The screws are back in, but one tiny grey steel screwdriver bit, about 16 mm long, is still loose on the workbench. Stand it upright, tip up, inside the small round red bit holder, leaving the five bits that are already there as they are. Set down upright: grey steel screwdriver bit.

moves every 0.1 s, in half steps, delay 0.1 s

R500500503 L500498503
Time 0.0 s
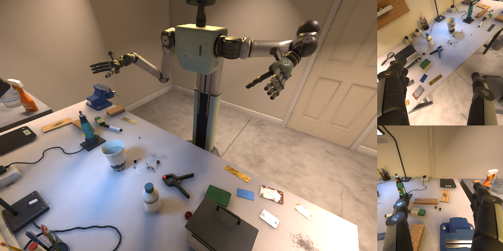C537 R359600526443515419418491556126t500425645i523574647m500574647r477574647e450637610 L574570410428561467480527594126t500576645i523426647m500426647r477426647e651552501

R500498503
L500496503
Re489508502 Le499510496
R500498503e480514505 Le499518493
Re476516506 Le498520491
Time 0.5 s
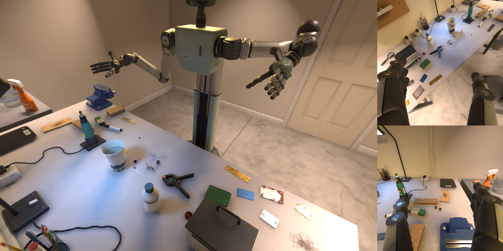C537 R359600526443516419418491556126t500425645i523574647m500574647r477574647e448639611 L574570410428561467480527594126t500576645i523426647m500426647r477426647e651554501

Re474516507 Le498520489
Re470520509 Le496524487
R500496503e464520508 L500496503e496528484
Re460520510 Le495530483
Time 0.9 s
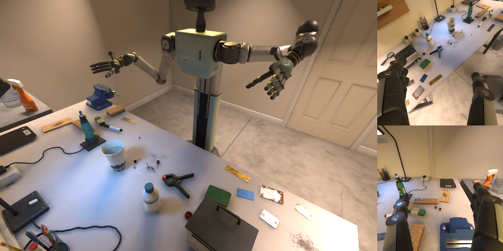C537 R359599526443516419418491556126t500425645i523574647m500574647r477574647e441643613 L574570410428561467480527594126t500576645i523426647m500426647r477426647e651559498

Re459520511 Le494530481
Re457518512 Le494530479
Re457516512 Le494530479
R501498501e457514512 Le492530477
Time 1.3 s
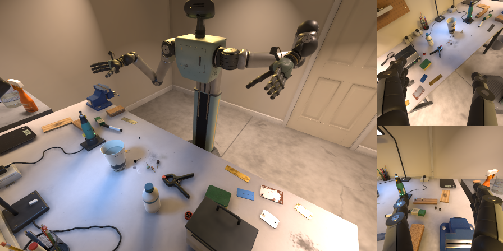C537 R359600526443516419418491556126t500425645i523574647m500574647r477574647e432647615 L574570410428561467480527594126t500576645i523426647m500426647r477426647e649565494

Re459512511 Le491528476
Re460510510 Le491526476
Re461510508 Le490526474
Re461508511 L500498503e490524477
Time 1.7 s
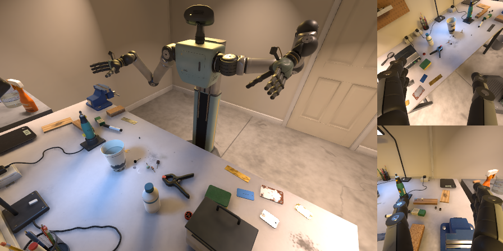C537 R359600526443516420418491557126t500425645i523574647m500574647r477574647e423650617 L574570410428561467480527594126t500576645i523426647m500426647r477426647e647572488

Re464506511 Le491514487
Re471504507 Le494506497
R500500503e480504505 Le497502500
Re486502505 Le497502500
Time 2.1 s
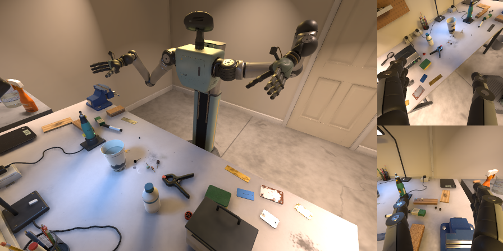C537 R359600526443516420418491557126t500425645i523574647m500574647r477574647e417650619 L574570410428561467480527594126t500576645i523426647m500426647r477426647e646574487

L500500503
Re496502501 Le499502501
hold
hold
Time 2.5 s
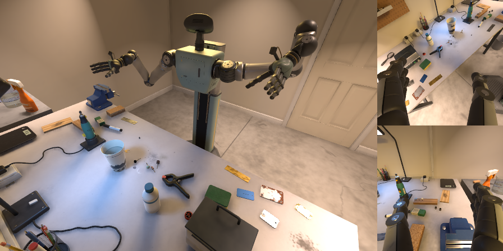C537 R359600526443516420418491557126t500425645i523574647m500574647r477574647e416650620 L574570410428561467480527594126t500576645i523426647m500426647r477426647e645574487

hold
Li500498499r500498499
Li500491496r500491496
Li500483491r500483491
Li500481489r500481489
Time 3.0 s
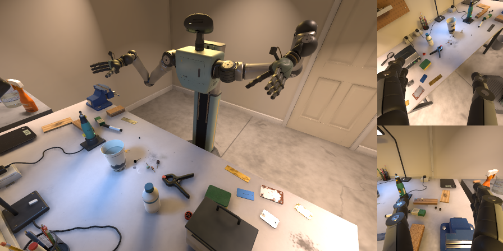C537 R359600526443516420418491557126t500425645i523574647m500574647r477574647e416650620 L574570410428561467480527594126t500576645i523418643m500426647r477418643e646574487

Li500481487r500481487
Li500486490r500486490
Li500492494r500492494
hold
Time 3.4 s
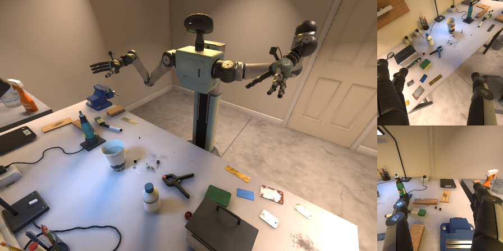C537 R359600526443516420418491557126t500425645i523574647m500574647r477574647e416650620 L574570410428561467480527594126t500576645i523398630m500426647r477398630e646574487

Li500499499r500499499
L487504504494504497500t500496500m500504500e503502506
L466518507486510494500t500493500m500507500e506500519
L447530511481516491500t500490500m500510500e509500524
L436536516476520489500t500490500m500510500e507508513
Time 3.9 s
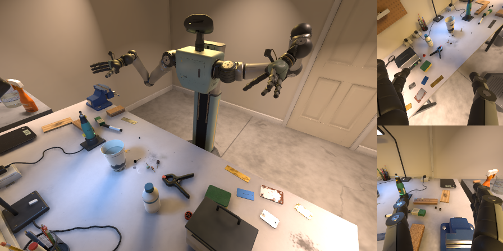C537 R359600526443516420418491557126t500425645i523574647m500574647r477574647e415650620 L569573411428561467485534593121t500570645i523397629m500432647r477397629e646574489

L430540516474522489500t500491500m500510500e503514500
L429540514474522489500t500492500m500510500e500518489
L427540515474522489500t500494500m500511500
L427538515475520488500t500494499m500511500
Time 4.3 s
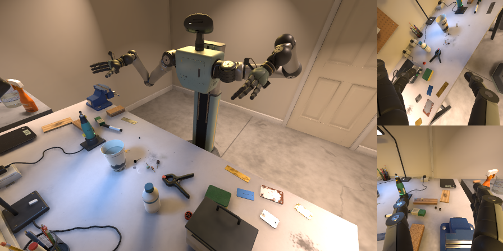C537 R359600526443516420418491557126t500425645i523574647m500574647r477574647e416650620 L551583414428561466506554584095t500559646i523397629m500446647r477397629e646577488

L430536516474520486500t500494499m500511498
L427538515474522486500t500493499m500511493
L429536514475522488500t500492500m500511489
L430536516475520488500t500491499m500511486
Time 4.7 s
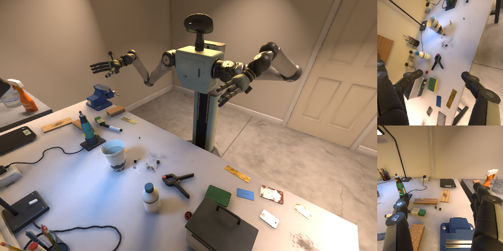C537 R359600526443516420418491557126t500425645i523574647m500574647r477574647e416650620 L534591418429561466525568569073t500552645i523397629m500461640r477397629e643579479

L430536516474520486500t500491496m500510490
L429536514474520486500t500491493m500510495
L429536514474520486500t500491490m500510498
L430536516474522486500t500490488m500511500
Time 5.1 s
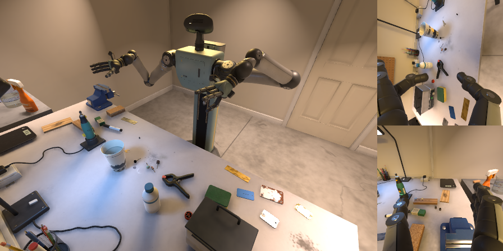C537 R359600526443516420418491557126t500425645i523574647m500574647r477574647e416650620 L519599421430561464541576550049t500540639i523397629m500474631r477397629e634585464

L429538517474522483500t500490490m500511500
L430536516475520485500t500491494m500505500e421540423
L427536515475520485500t500493498m500505500e425520436
L429536514474520483500t500494500m500504500e427510445
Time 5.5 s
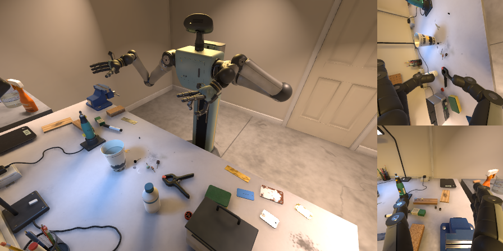C537 R359600526443516420418491557126t500425645i523574647m500574647r477574647e416650620 L502608424431562463557578526028t500529629i523397629m500483631r477397629e618594448

L431534514474520483500t500494501e431502452
L430536516475522485500t500492500e434494460
L430538516475520485500t500494500e429488465
L431538514475520485500t500495500e431484469
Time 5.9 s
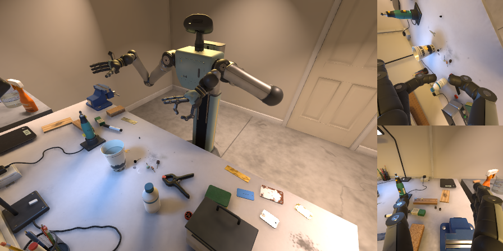C537 R359600526443516420418491557126t500425645i523574647m500574647r477574647e415650620 L487616427433563461568573502018t500522629i523397629m500486631r477397629e603593439

L430538516475522482500t500495500e423484470
L431536514477520483500t500495500e422486471
L427540513477520483500t500499499i500501501m500502499r500501501e416486474
L419546515480520481500t500497498i500504504m500506497r500504504e400486478
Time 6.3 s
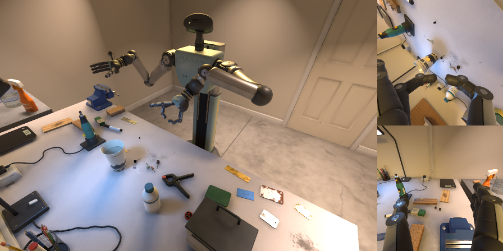C537 R359600526443516420418491557126t500425645i523574647m500574647r477574647e416651620 L471625430435565460575562478013t500518630i523397629m500487631r477397629e585589433

L413548518484518477500t500498500i500501500m500499500r500501500e385474484
L414550516490518474500t500498500i500499499m500498501r500499499e380482491
L416548515493518471500e381478501
L424548512497518470500e385470511
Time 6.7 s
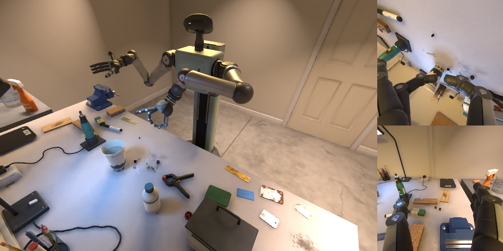C537 R358600526443516420418491557126t500425645i523574647m500574647r477574647e416650620 L454635433442572462581546463011t500516629i523398630m500487630r477398630e566586431

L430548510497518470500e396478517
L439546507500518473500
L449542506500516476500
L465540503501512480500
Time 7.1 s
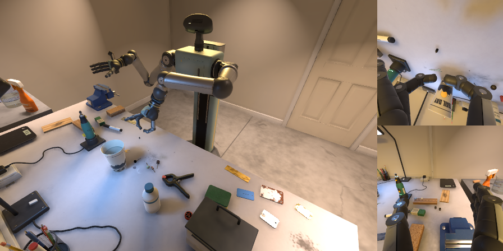C537 R358600527443516420418491557126t500425645i523574647m500574647r477574647e416650620 L437648435456584467583524450011t500516629i523397629m500487631r477397629e539582436

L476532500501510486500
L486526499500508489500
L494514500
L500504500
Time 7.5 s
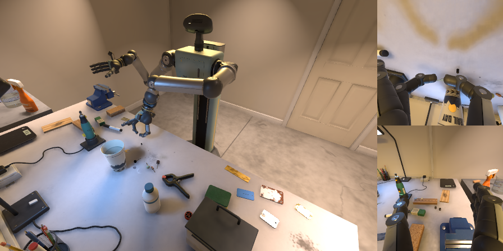C537 R358600527443516420418491557126t500425645i523574647m500574647r477574647e416650620 L433654435462587470582517446011t500516629i523397629m500487631r477397629e531583439

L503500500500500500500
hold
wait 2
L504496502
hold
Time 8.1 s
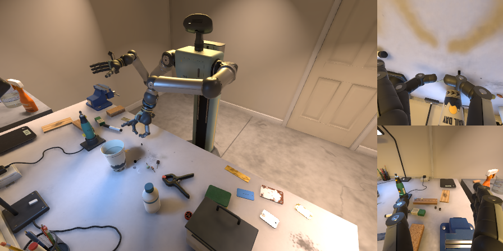C537 R358600527443516420418491557126t500425645i523574647m500574647r477574647e416650620 L433654435462588470582517446011t500516629i523397629m500487631r477397629e531583439

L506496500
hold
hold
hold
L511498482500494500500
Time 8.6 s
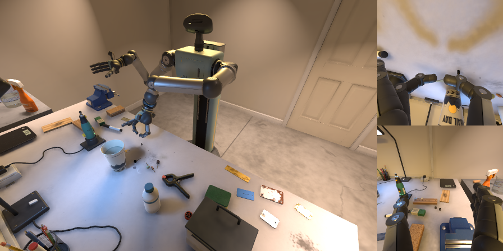C537 R359600526443516420418491557126t500425645i523574647m500574647r477574647e416650620 L433654435462588470582517446011t500516629i523397629m500487631r477397629e531583438

L521500464500488500500
L524504459500486500500
L521506464500488500500
L515506472499492501500
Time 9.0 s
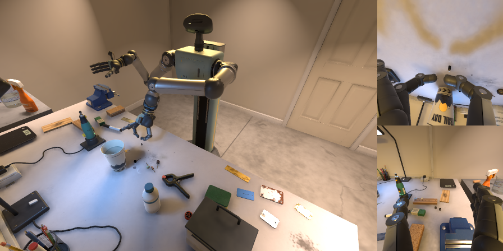C537 R359600526443516420418491557126t500425645i523574647m500574647r477574647e416650620 L437655427465588467587517453011t500516629i523397629m500487631r477397629e534584437

L511504482499494501500
L507502493
L504500499500498500500
hold
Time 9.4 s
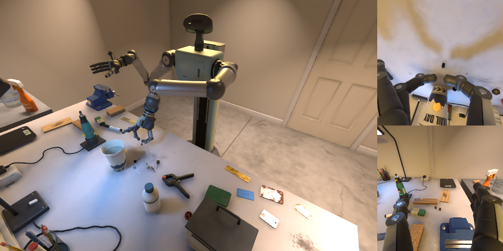C537 R359600527443516420418491557126t500425645i523574647m500574647r477574647e416650620 L438656424466587465588517456011t500516629i523397629m500487631r477397629e535585437

hold
L504512504
L507524507
L505526506
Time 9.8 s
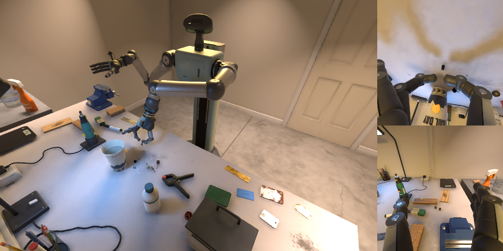C537 R359600527443516420418491557126t500425645i523574647m500574647r477574647e416650620 L438658425466587465588517456011t500516629i523397629m500487631r477397629e535586437

L503518503
L501508501
hold
hold
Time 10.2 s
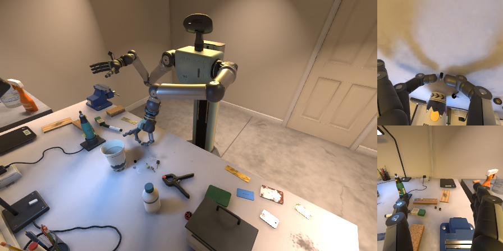C537 R359600527443516420418491557126t500425645i523574647m500574647r477574647e416650620 L438661425466587465588517456011t500516629i523397629m500487631r477397629e535588437

L504498502
Lt500498500m500502500
Lt500495500m500505500
Lm500505500
Lt500495500m500505500
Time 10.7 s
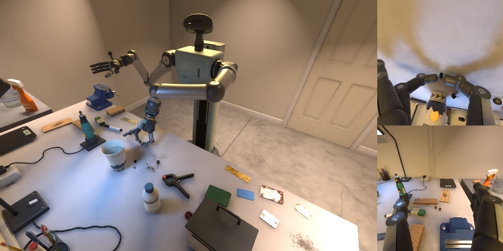C537 R359600527443516420418491557126t500425645i523574647m500574647r477574647e416650620 L439661425466587465588517456005t500513629i523397629m500490631r477397629e535588437

Lt500496500m500505500
Lt500496500m500505500
Lt500500499m500502499
Lt500499498i500504503m500504497r500504504
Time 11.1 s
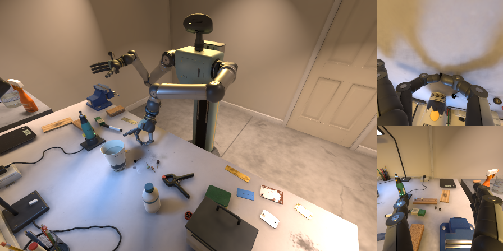C537 R359600527443516420418491557126t500425645i523574647m500574647r477574647e416650620 L439661425466587465588517456000t500510630i523397629m500492632r477397629e535588437

Li500506505r500506505
Lt500497498i500506505m500505497r500506505
Li500505504m500504498
Li500506504r500505503
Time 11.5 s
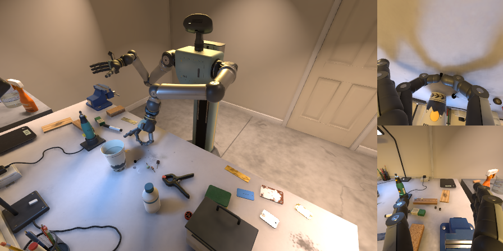C537 R359600527443516420418491557126t500425645i523574647m500574647r477574647e416650620 L439661425466587465588517456001t500511629i523403634m500493631r477403634e535588437

L503490500e499492501
L503482497i500504503r500505503e499488501
L509478486e507484499
L520476471e521490494
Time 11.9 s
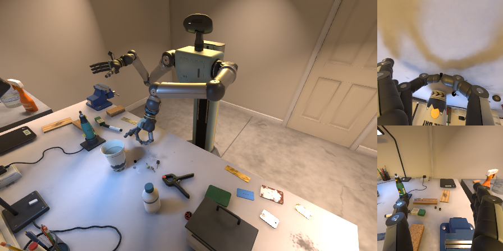C537 R358600527443516420418491557126t500425645i523574647m500574647r477574647e415650620 L439658424466587465588517456000t500511629i523408637m500493631r477408637e536585437

L534474458500498503500e536490489
L548474445501494507500
L561474436500490511500
L569474433498488515500
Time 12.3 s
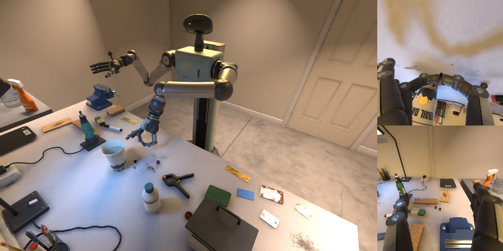C537 R359600526443516420418491557126t500425645i523574647m500574647r477574647e415650620 L448653412463586464589521460000t500511629i523409638m500493631r477409637e548584433

L578480431495488518500
L581484431492490521500
L581488434493490522500e612516500
L579492435493490522500
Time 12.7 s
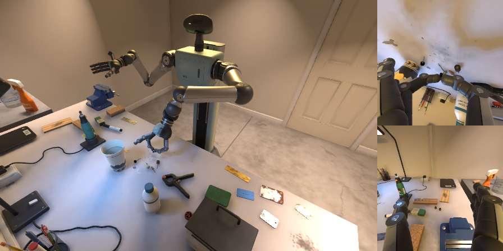C537 R359600526443516419418491557126t500425645i523574647m500574647r477574647e415650620 L464649397454578457588533466000t500511629i523409638m500493631r477409637e572587431

L582494433495490521500
L581494431499490517500
L578496431504490513500
R501498501 L576498430505488509500
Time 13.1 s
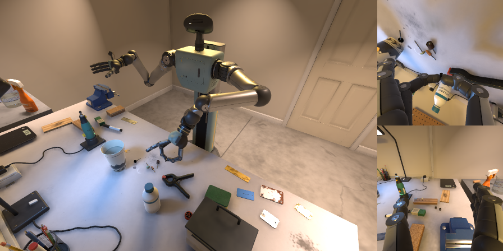C537 R359600526443516420418491557126t500425645i523574647m500574647r477574647e416650620 L482648381448571453586544473000t500511629i523409638m500493631r477409637e592591435

L574500429507486502500e525494510
L572500428507484496500
L568500426507482490500
L565502423506480483500
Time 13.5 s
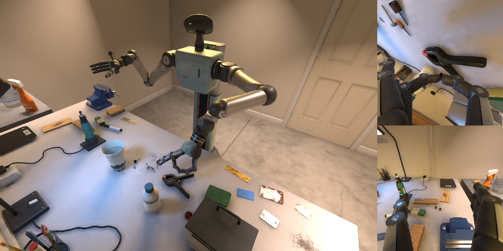C537 R359600526443516420418491557126t500425645i523574647m500574647r477574647e415650620 L497649364456575451589543486000t500511629i523409638m500493631r477409637e595590436

L558504422507478478500
L549508420507476475500
L537508425505478473500
L526508430505480473500
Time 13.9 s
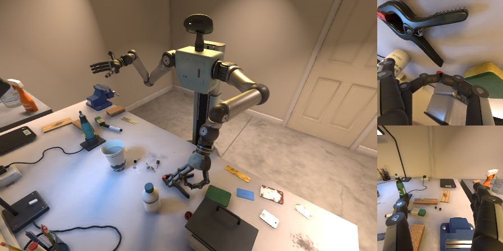C537 R359600526443516420418491557126t500425645i523574647m500574647r477574647e415650620 L509651346478583450596527503000t500511629i523409638m500493631r477409638e580587432

L515506440502482476500
L505506452501486480500
L500504465501490483500
L498506477500492489500
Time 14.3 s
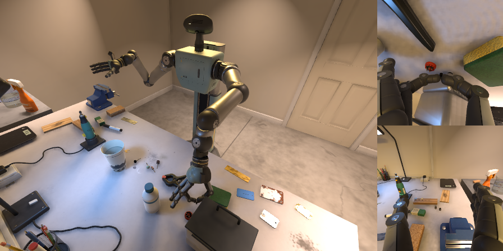C537 R359600526443516420418491557126t500425645i523574647m500574647r477574647e415650620 L511653334496587451598512514000t500511629i523409638m500493631r477409638e554586432

L496504484500494492500e382514525
L495502486497494494500e396518525
L492496488494496497500e434518520
L502496496499496496500e461518514
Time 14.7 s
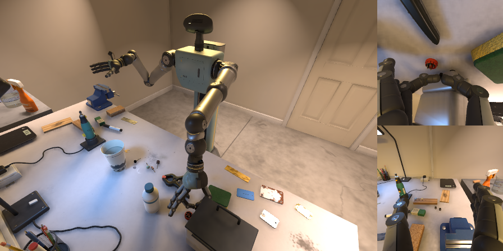C537 R358600526443516420418491557126t500425645i523574647m500574647r477574647e416650620 L509654330501586449598509517000t500511629i523409638m500493631r477409638e535589436

L504494499502498496500e476512506
L506494503
hold
hold
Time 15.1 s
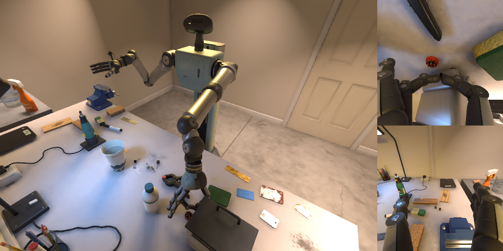C537 R359600526443516420418491557126t500425645i523574647m500574647r477574647e416650620 L509653330503587450598507518000t500511629i523409638m500493631r477409638e532590438

hold
hold
L509506516501498499500e527480491
L509506527e560462480
L504496528500502500500e567464482
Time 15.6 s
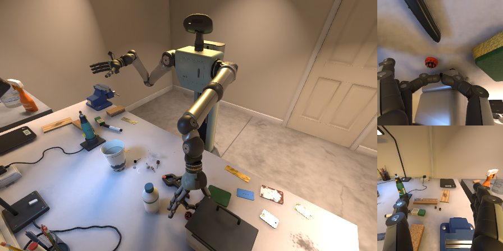C537 R358600526443516420418491557126t500425645i523574647m500574647r477574647e416650620 L510655332504587451598506519000t500511629i523409638m500493631r477409638e540585435

L503492521e540486490
Le504502499
hold
hold
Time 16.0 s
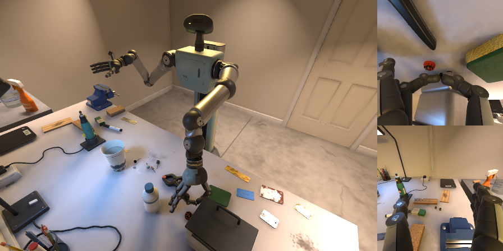C537 R359600527443516420418491557126t500425645i523574647m500574647r477574647e415650620 L510654335504587450598506518000t500511629i523409638m500493631r477409638e545582434

hold
hold
hold
L504500504
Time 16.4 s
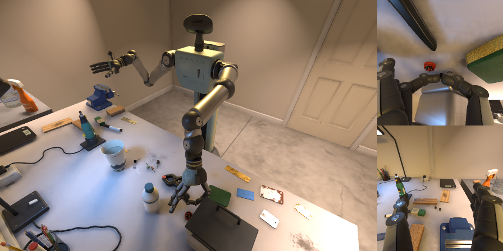C537 R359600526443516420418491557126t500425645i523574647m500574647r477574647e415650620 L510654335504587450598506518000t500511629i523409638m500493631r477409638e545582434

L504500504
hold
hold
hold
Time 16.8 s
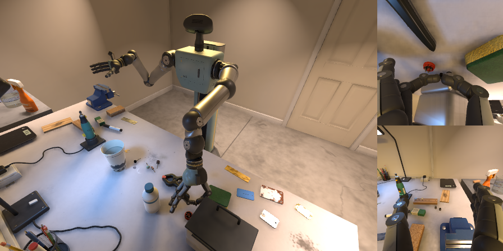C537 R359600526443516420418491557126t500425645i523574647m500574647r477574647e415650620 L510654335504587450598506518000t500511629i523409638m500493631r477409638e546582434

Le494516500
hold
Le492522500
hold
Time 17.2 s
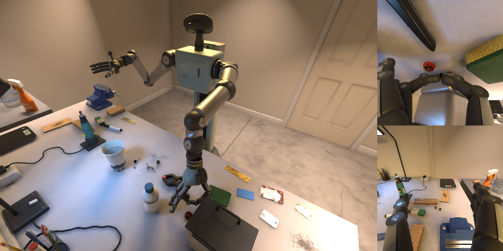C537 R359600526443516420418491557126t500425645i523574647m500574647r477574647e416650620 L510653335504587450598506518000t500511629i523409638m500493631r477409638e546585433

L504502504e496522501
Le499522501
hold
Le501516501
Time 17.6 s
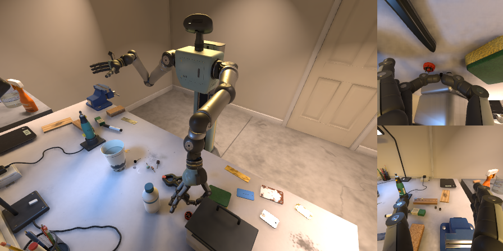C537 R359600526443516420418491557126t500425645i523574647m500574647r477574647e416650620 L510654335504587450598506518000t500511629i523409638m500493631r477409638e547588433

L501498504
Le506520497
L500496503499502501500e510520496
L501500504e510522499
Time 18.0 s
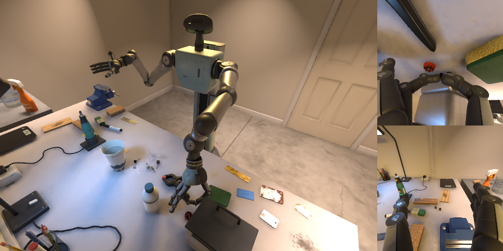C537 R359600526443516420418491557126t500425645i523574647m500574647r477574647e415651620 L510654335504587450598506518000t500511629i523409638m500493631r477409638e550593432

L500498503e507524502
Le506526500
L501500501e504528502
Le503530503
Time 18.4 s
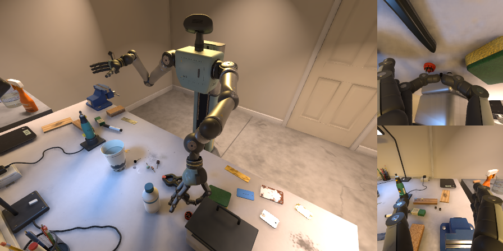C537 R359600526443516420418491557126t500425645i523574647m500574647r477574647e416650620 L510654335504587450598506518000t500511629i523409638m500493631r477409638e552598432

Le503532503
L500498503e501534504
Le500534506
Le498536507
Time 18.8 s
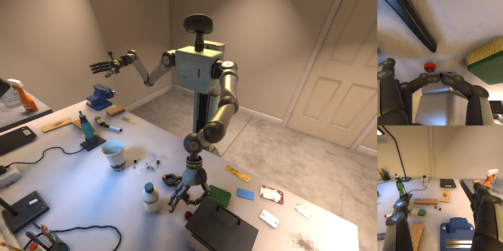C537 R359600526443516420418491557126t500425645i523574647m500574647r477574647e415650620 L510654335504587451598506518000t500511629i523409638m500493631r477409638e553606433

Le497538508
L499498501e495540510
L499498501497502500500e494538511
Le495532510
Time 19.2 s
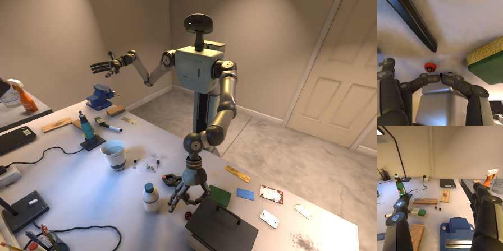C537 R359600526443516420418491557126t500425645i523574647m500574647r477574647e416650620 L510654335503587450598506518000t500511629i523409638m500493631r477409638e553614435

L503498503500500500500
hold
hold
hold
L496498493
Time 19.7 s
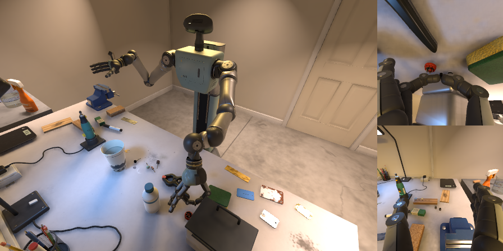C537 R359600526443516420418491557126t500425645i523574647m500574647r477574647e416650620 L510654335503587451598506518000t500511629i523409638m500493631r477409638e553616436

L491500484500498503500
L488500478500498506500
L490502477500498506500
L491504481501498504500
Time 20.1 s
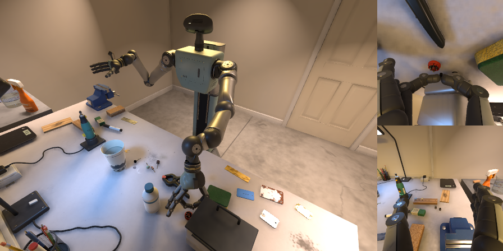C537 R359600526443516420418491557126t500425645i523574647m500574647r477574647e416650620 L508655330502587451598509519000t500511629i523409638m500493631r477409638e549610435

L493506487501500504500
L499506493500500503500
L502504496
hold
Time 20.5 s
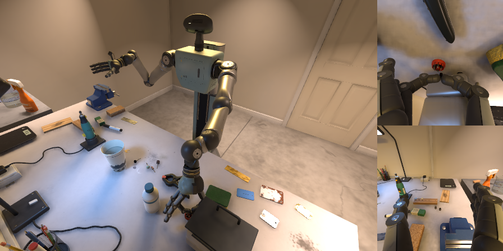C537 R359600526443516420418491557126t500425645i523574647m500574647r477574647e416650620 L507656327500588452597511520000t500511629i523409638m500493631r477409638e546605434

hold
hold
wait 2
L498498504
hold
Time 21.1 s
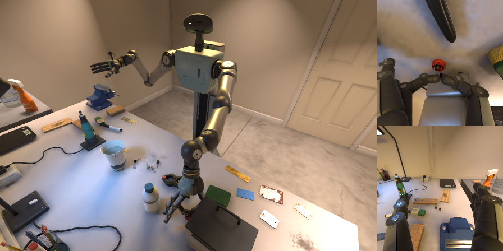C537 R359600526443516420418491557126t500425645i523574647m500574647r477574647e416650620 L506656327500588452597511520000t500511629i523409638m500493631r477409638e546605434

hold
hold
L504502504
L504506504
L503508506
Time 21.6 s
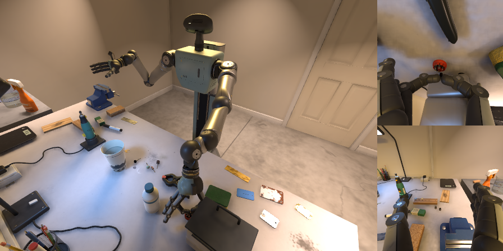C537 R359600526443516420418491557126t500425645i523574647m500574647r477574647e416650620 L506657328500588452597511520000t500511629i523409638m500493631r477409638e546606435

L501506504
L501502504
L498500504
L501502504
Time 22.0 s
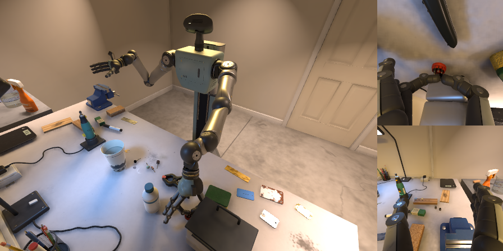C537 R359600526443516420418491557126t500425645i523574647m500574647r477574647e416650620 L506658328500588452597511520000t500511629i523409638m500493631r477409638e546606435

L503502503
hold
Lt500498499m500505497
L501498504
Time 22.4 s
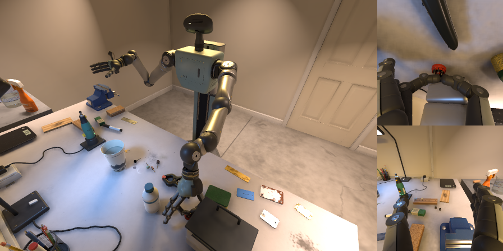C537 R359600526443516420418491557126t500425645i523574647m500574647r477574647e416650620 L506659328500588452597511520000t500511629i523409638m500493631r477409638e546606435

hold
hold
hold
hold
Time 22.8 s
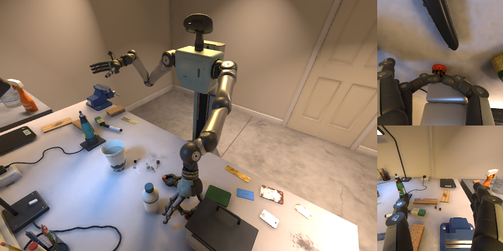C537 R359600526443516420418491557126t500425645i523574647m500574647r477574647e416650620 L506659328500588452597511520000t500511629i523409638m500493631r477409638e546607435

hold
Lm500504498
Lt500499500m500502499
Lt500501500m500499500
hold
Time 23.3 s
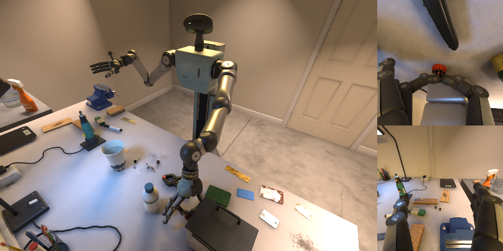C537 R359600526443516420418491557126t500425645i523574647m500574647r477574647e416650620 L506659328500588452597511520000t500511630i523409638m500493631r477409638e546607435

hold
Lt500502500m500498500
Lt500503500m500497500
Lt500502500
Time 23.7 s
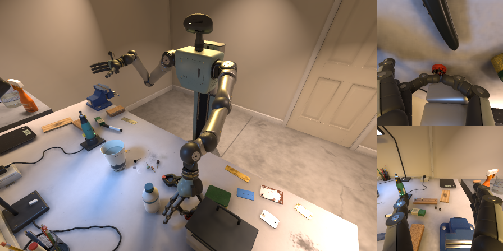C537 R359600526443516420418491557126t500425645i523574647m500574647r477574647e416650620 L506659328500588452597511520003t500512630i523409638m500492631r477409638e546607435

Lt500501500
hold
hold
hold
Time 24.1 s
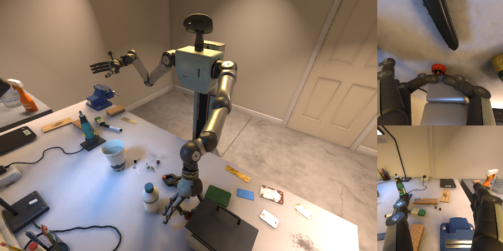C537 R359600526443516420418491557126t500425645i523574647m500574647r477574647e416650620 L506659328500588452597511520006t500514629i523409638m500490631r477409638e546607435

hold
hold
hold
hold
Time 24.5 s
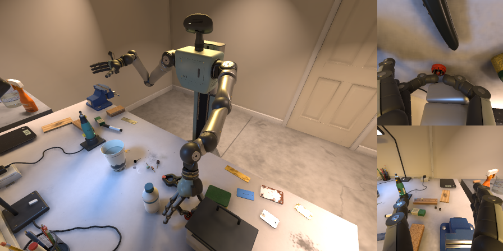C537 R359600526443516420418491557126t500425645i523574647m500574647r477574647e416650620 L506659328500588452597511520006t500514629i523409638m500490631r477409638e546607435

hold
hold
hold
hold
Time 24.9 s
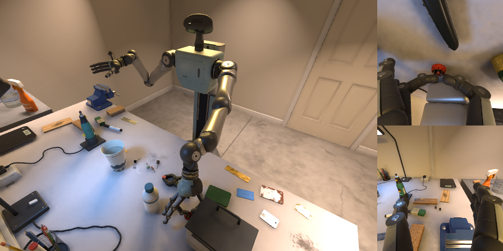C537 R359600526443516420418491557126t500425645i523574647m500574647r477574647e416650620 L506659328500588452597511520006t500514629i523409638m500490631r477409638e546607435

hold
hold
hold
hold
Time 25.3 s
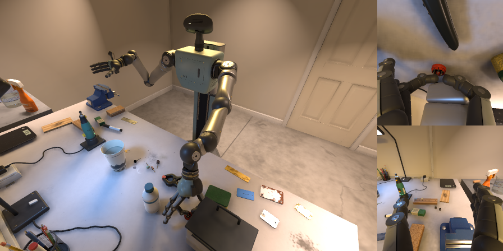C537 R359600526443516420418491557126t500425645i523574647m500574647r477574647e416650620 L506659328500588452597511520006t500514629i523409638m500490631r477409638e546607435

hold
hold
hold
hold
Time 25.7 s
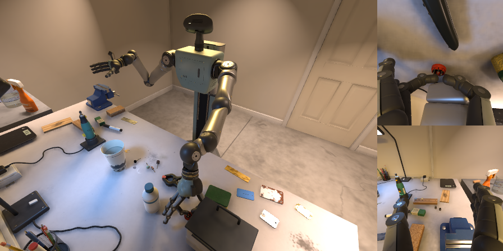C537 R359600526443516420418491557126t500425645i523574647m500574647r477574647e416650620 L506659328500588452597511520006t500514629i523409638m500490631r477409638e546607435

hold
hold
hold
hold
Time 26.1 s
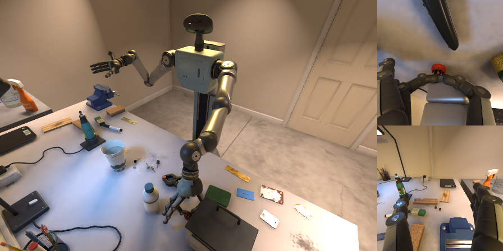C537 R359600526443516420418491557126t500425645i523574647m500574647r477574647e416650620 L506659328500588452597511520006t500514629i523409638m500490631r477409638e546607435

hold
hold
hold
hold
hold
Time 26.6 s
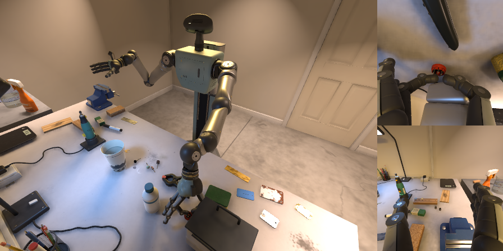C537 R359600526443516420418491557126t500425645i523574647m500574647r477574647e416650620 L506659328500588452597511520006t500514629i523409638m500490631r477409638e546607435

hold
hold
hold
hold
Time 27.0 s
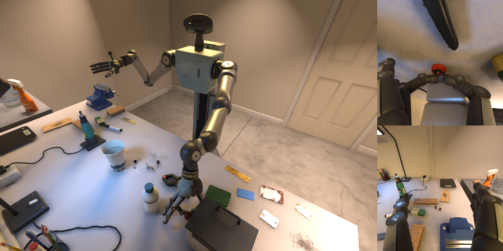C537 R359600526443516420418491557126t500425645i523574647m500574647r477574647e416650620 L506659328500588452597511520006t500514629i523409638m500490631r477409638e546607435

hold
L503490503
L504480507t500503500i500497498m500495500r500497498
L509476522501500501500t500507500i500493495m500492500r500493495
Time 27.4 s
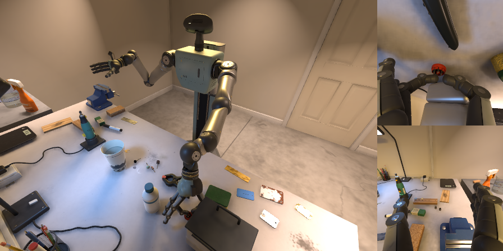C537 R359600526443516420418491557126t500425645i523574647m500574647r477574647e416650620 L506658328500588452597511520007t500514629i523409638m500489631r477409637e546606435

L517474539t500510500i500491493m500489500r500492495
L525464553499500501500t500511500i500492494m500488500r500493495
L530456565497500503500t500512500m500488500r500495496
L532450571493502507500t500511501i500497497m500490500e507578526
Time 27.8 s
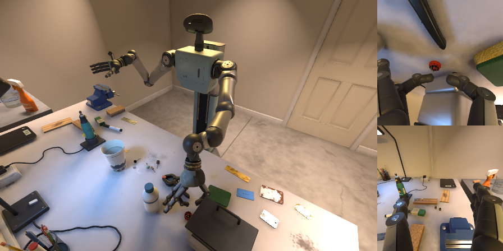C537 R359600526443516420418491557126t500425645i523574647m500574647r477574647e416650620 L509652335500587451597511520025t500522629i523401632m500479631r477400632e552615435

L532444571487504509500t500508501r500496497e476592541
L535444568481504512500e454598559
L534448564478502512500r500498498e448588564
L530458554480502510500t500501499e461566555
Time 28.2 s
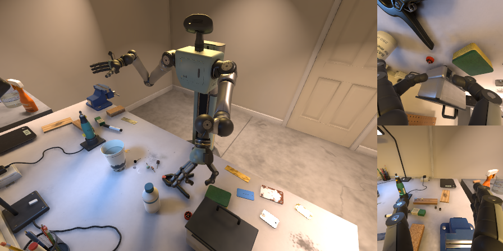C537 R359600526443516420418491557126t500425645i523574647m500574647r477574647e415650620 L517639351491580441596522515045t500532630i523398629m500469631r477398629e545639448

L525466542481502512500e476548544
L517472530485502511500e485530531
L512480522490502507500e489518521
L508488512494500503500e497508508
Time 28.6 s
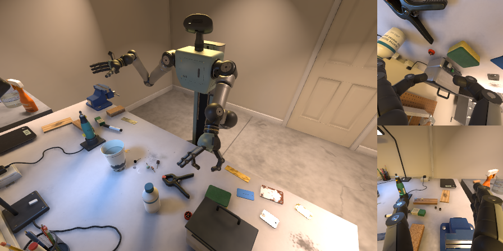C537 R359600526443516420418491557126t500425645i523574647m500574647r477574647e416650620 L522632359484571431594532510046t500533629i523398629m500469631r477398629e540647456

hold
L501500501500500500500
hold
hold
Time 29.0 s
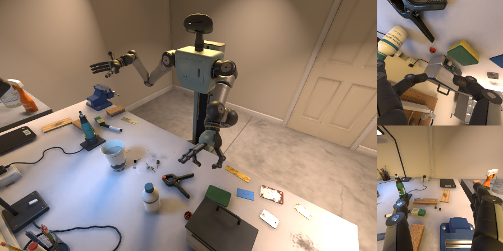C537 R359600526443516420418491557126t500425645i523574647m500574647r477574647e416650620 L522632360483570430594532510046t500533629i523398629m500469631r477398629e540647457

hold
hold
hold
hold
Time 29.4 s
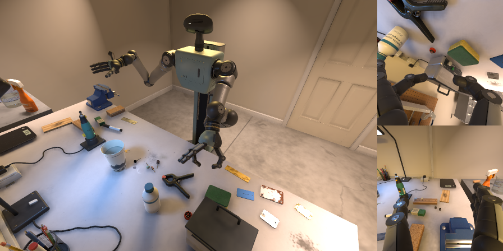C537 R359600527443516420418491557126t500425645i523574647m500574647r477574647e416650620 L522632360483570430594532510046t500533629i523398629m500469631r477398629e540647457

hold
hold
hold
hold
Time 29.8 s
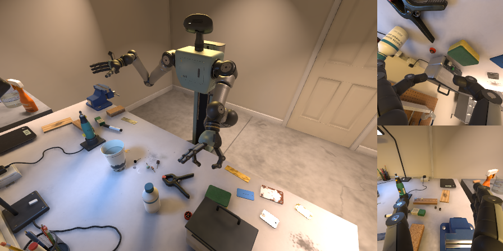C537 R359600527443516420418491557126t500425645i523574647m500574647r477574647e416650620 L522632360483570430594532510046t500533629i523398629m500469631r477398629e540647457

done
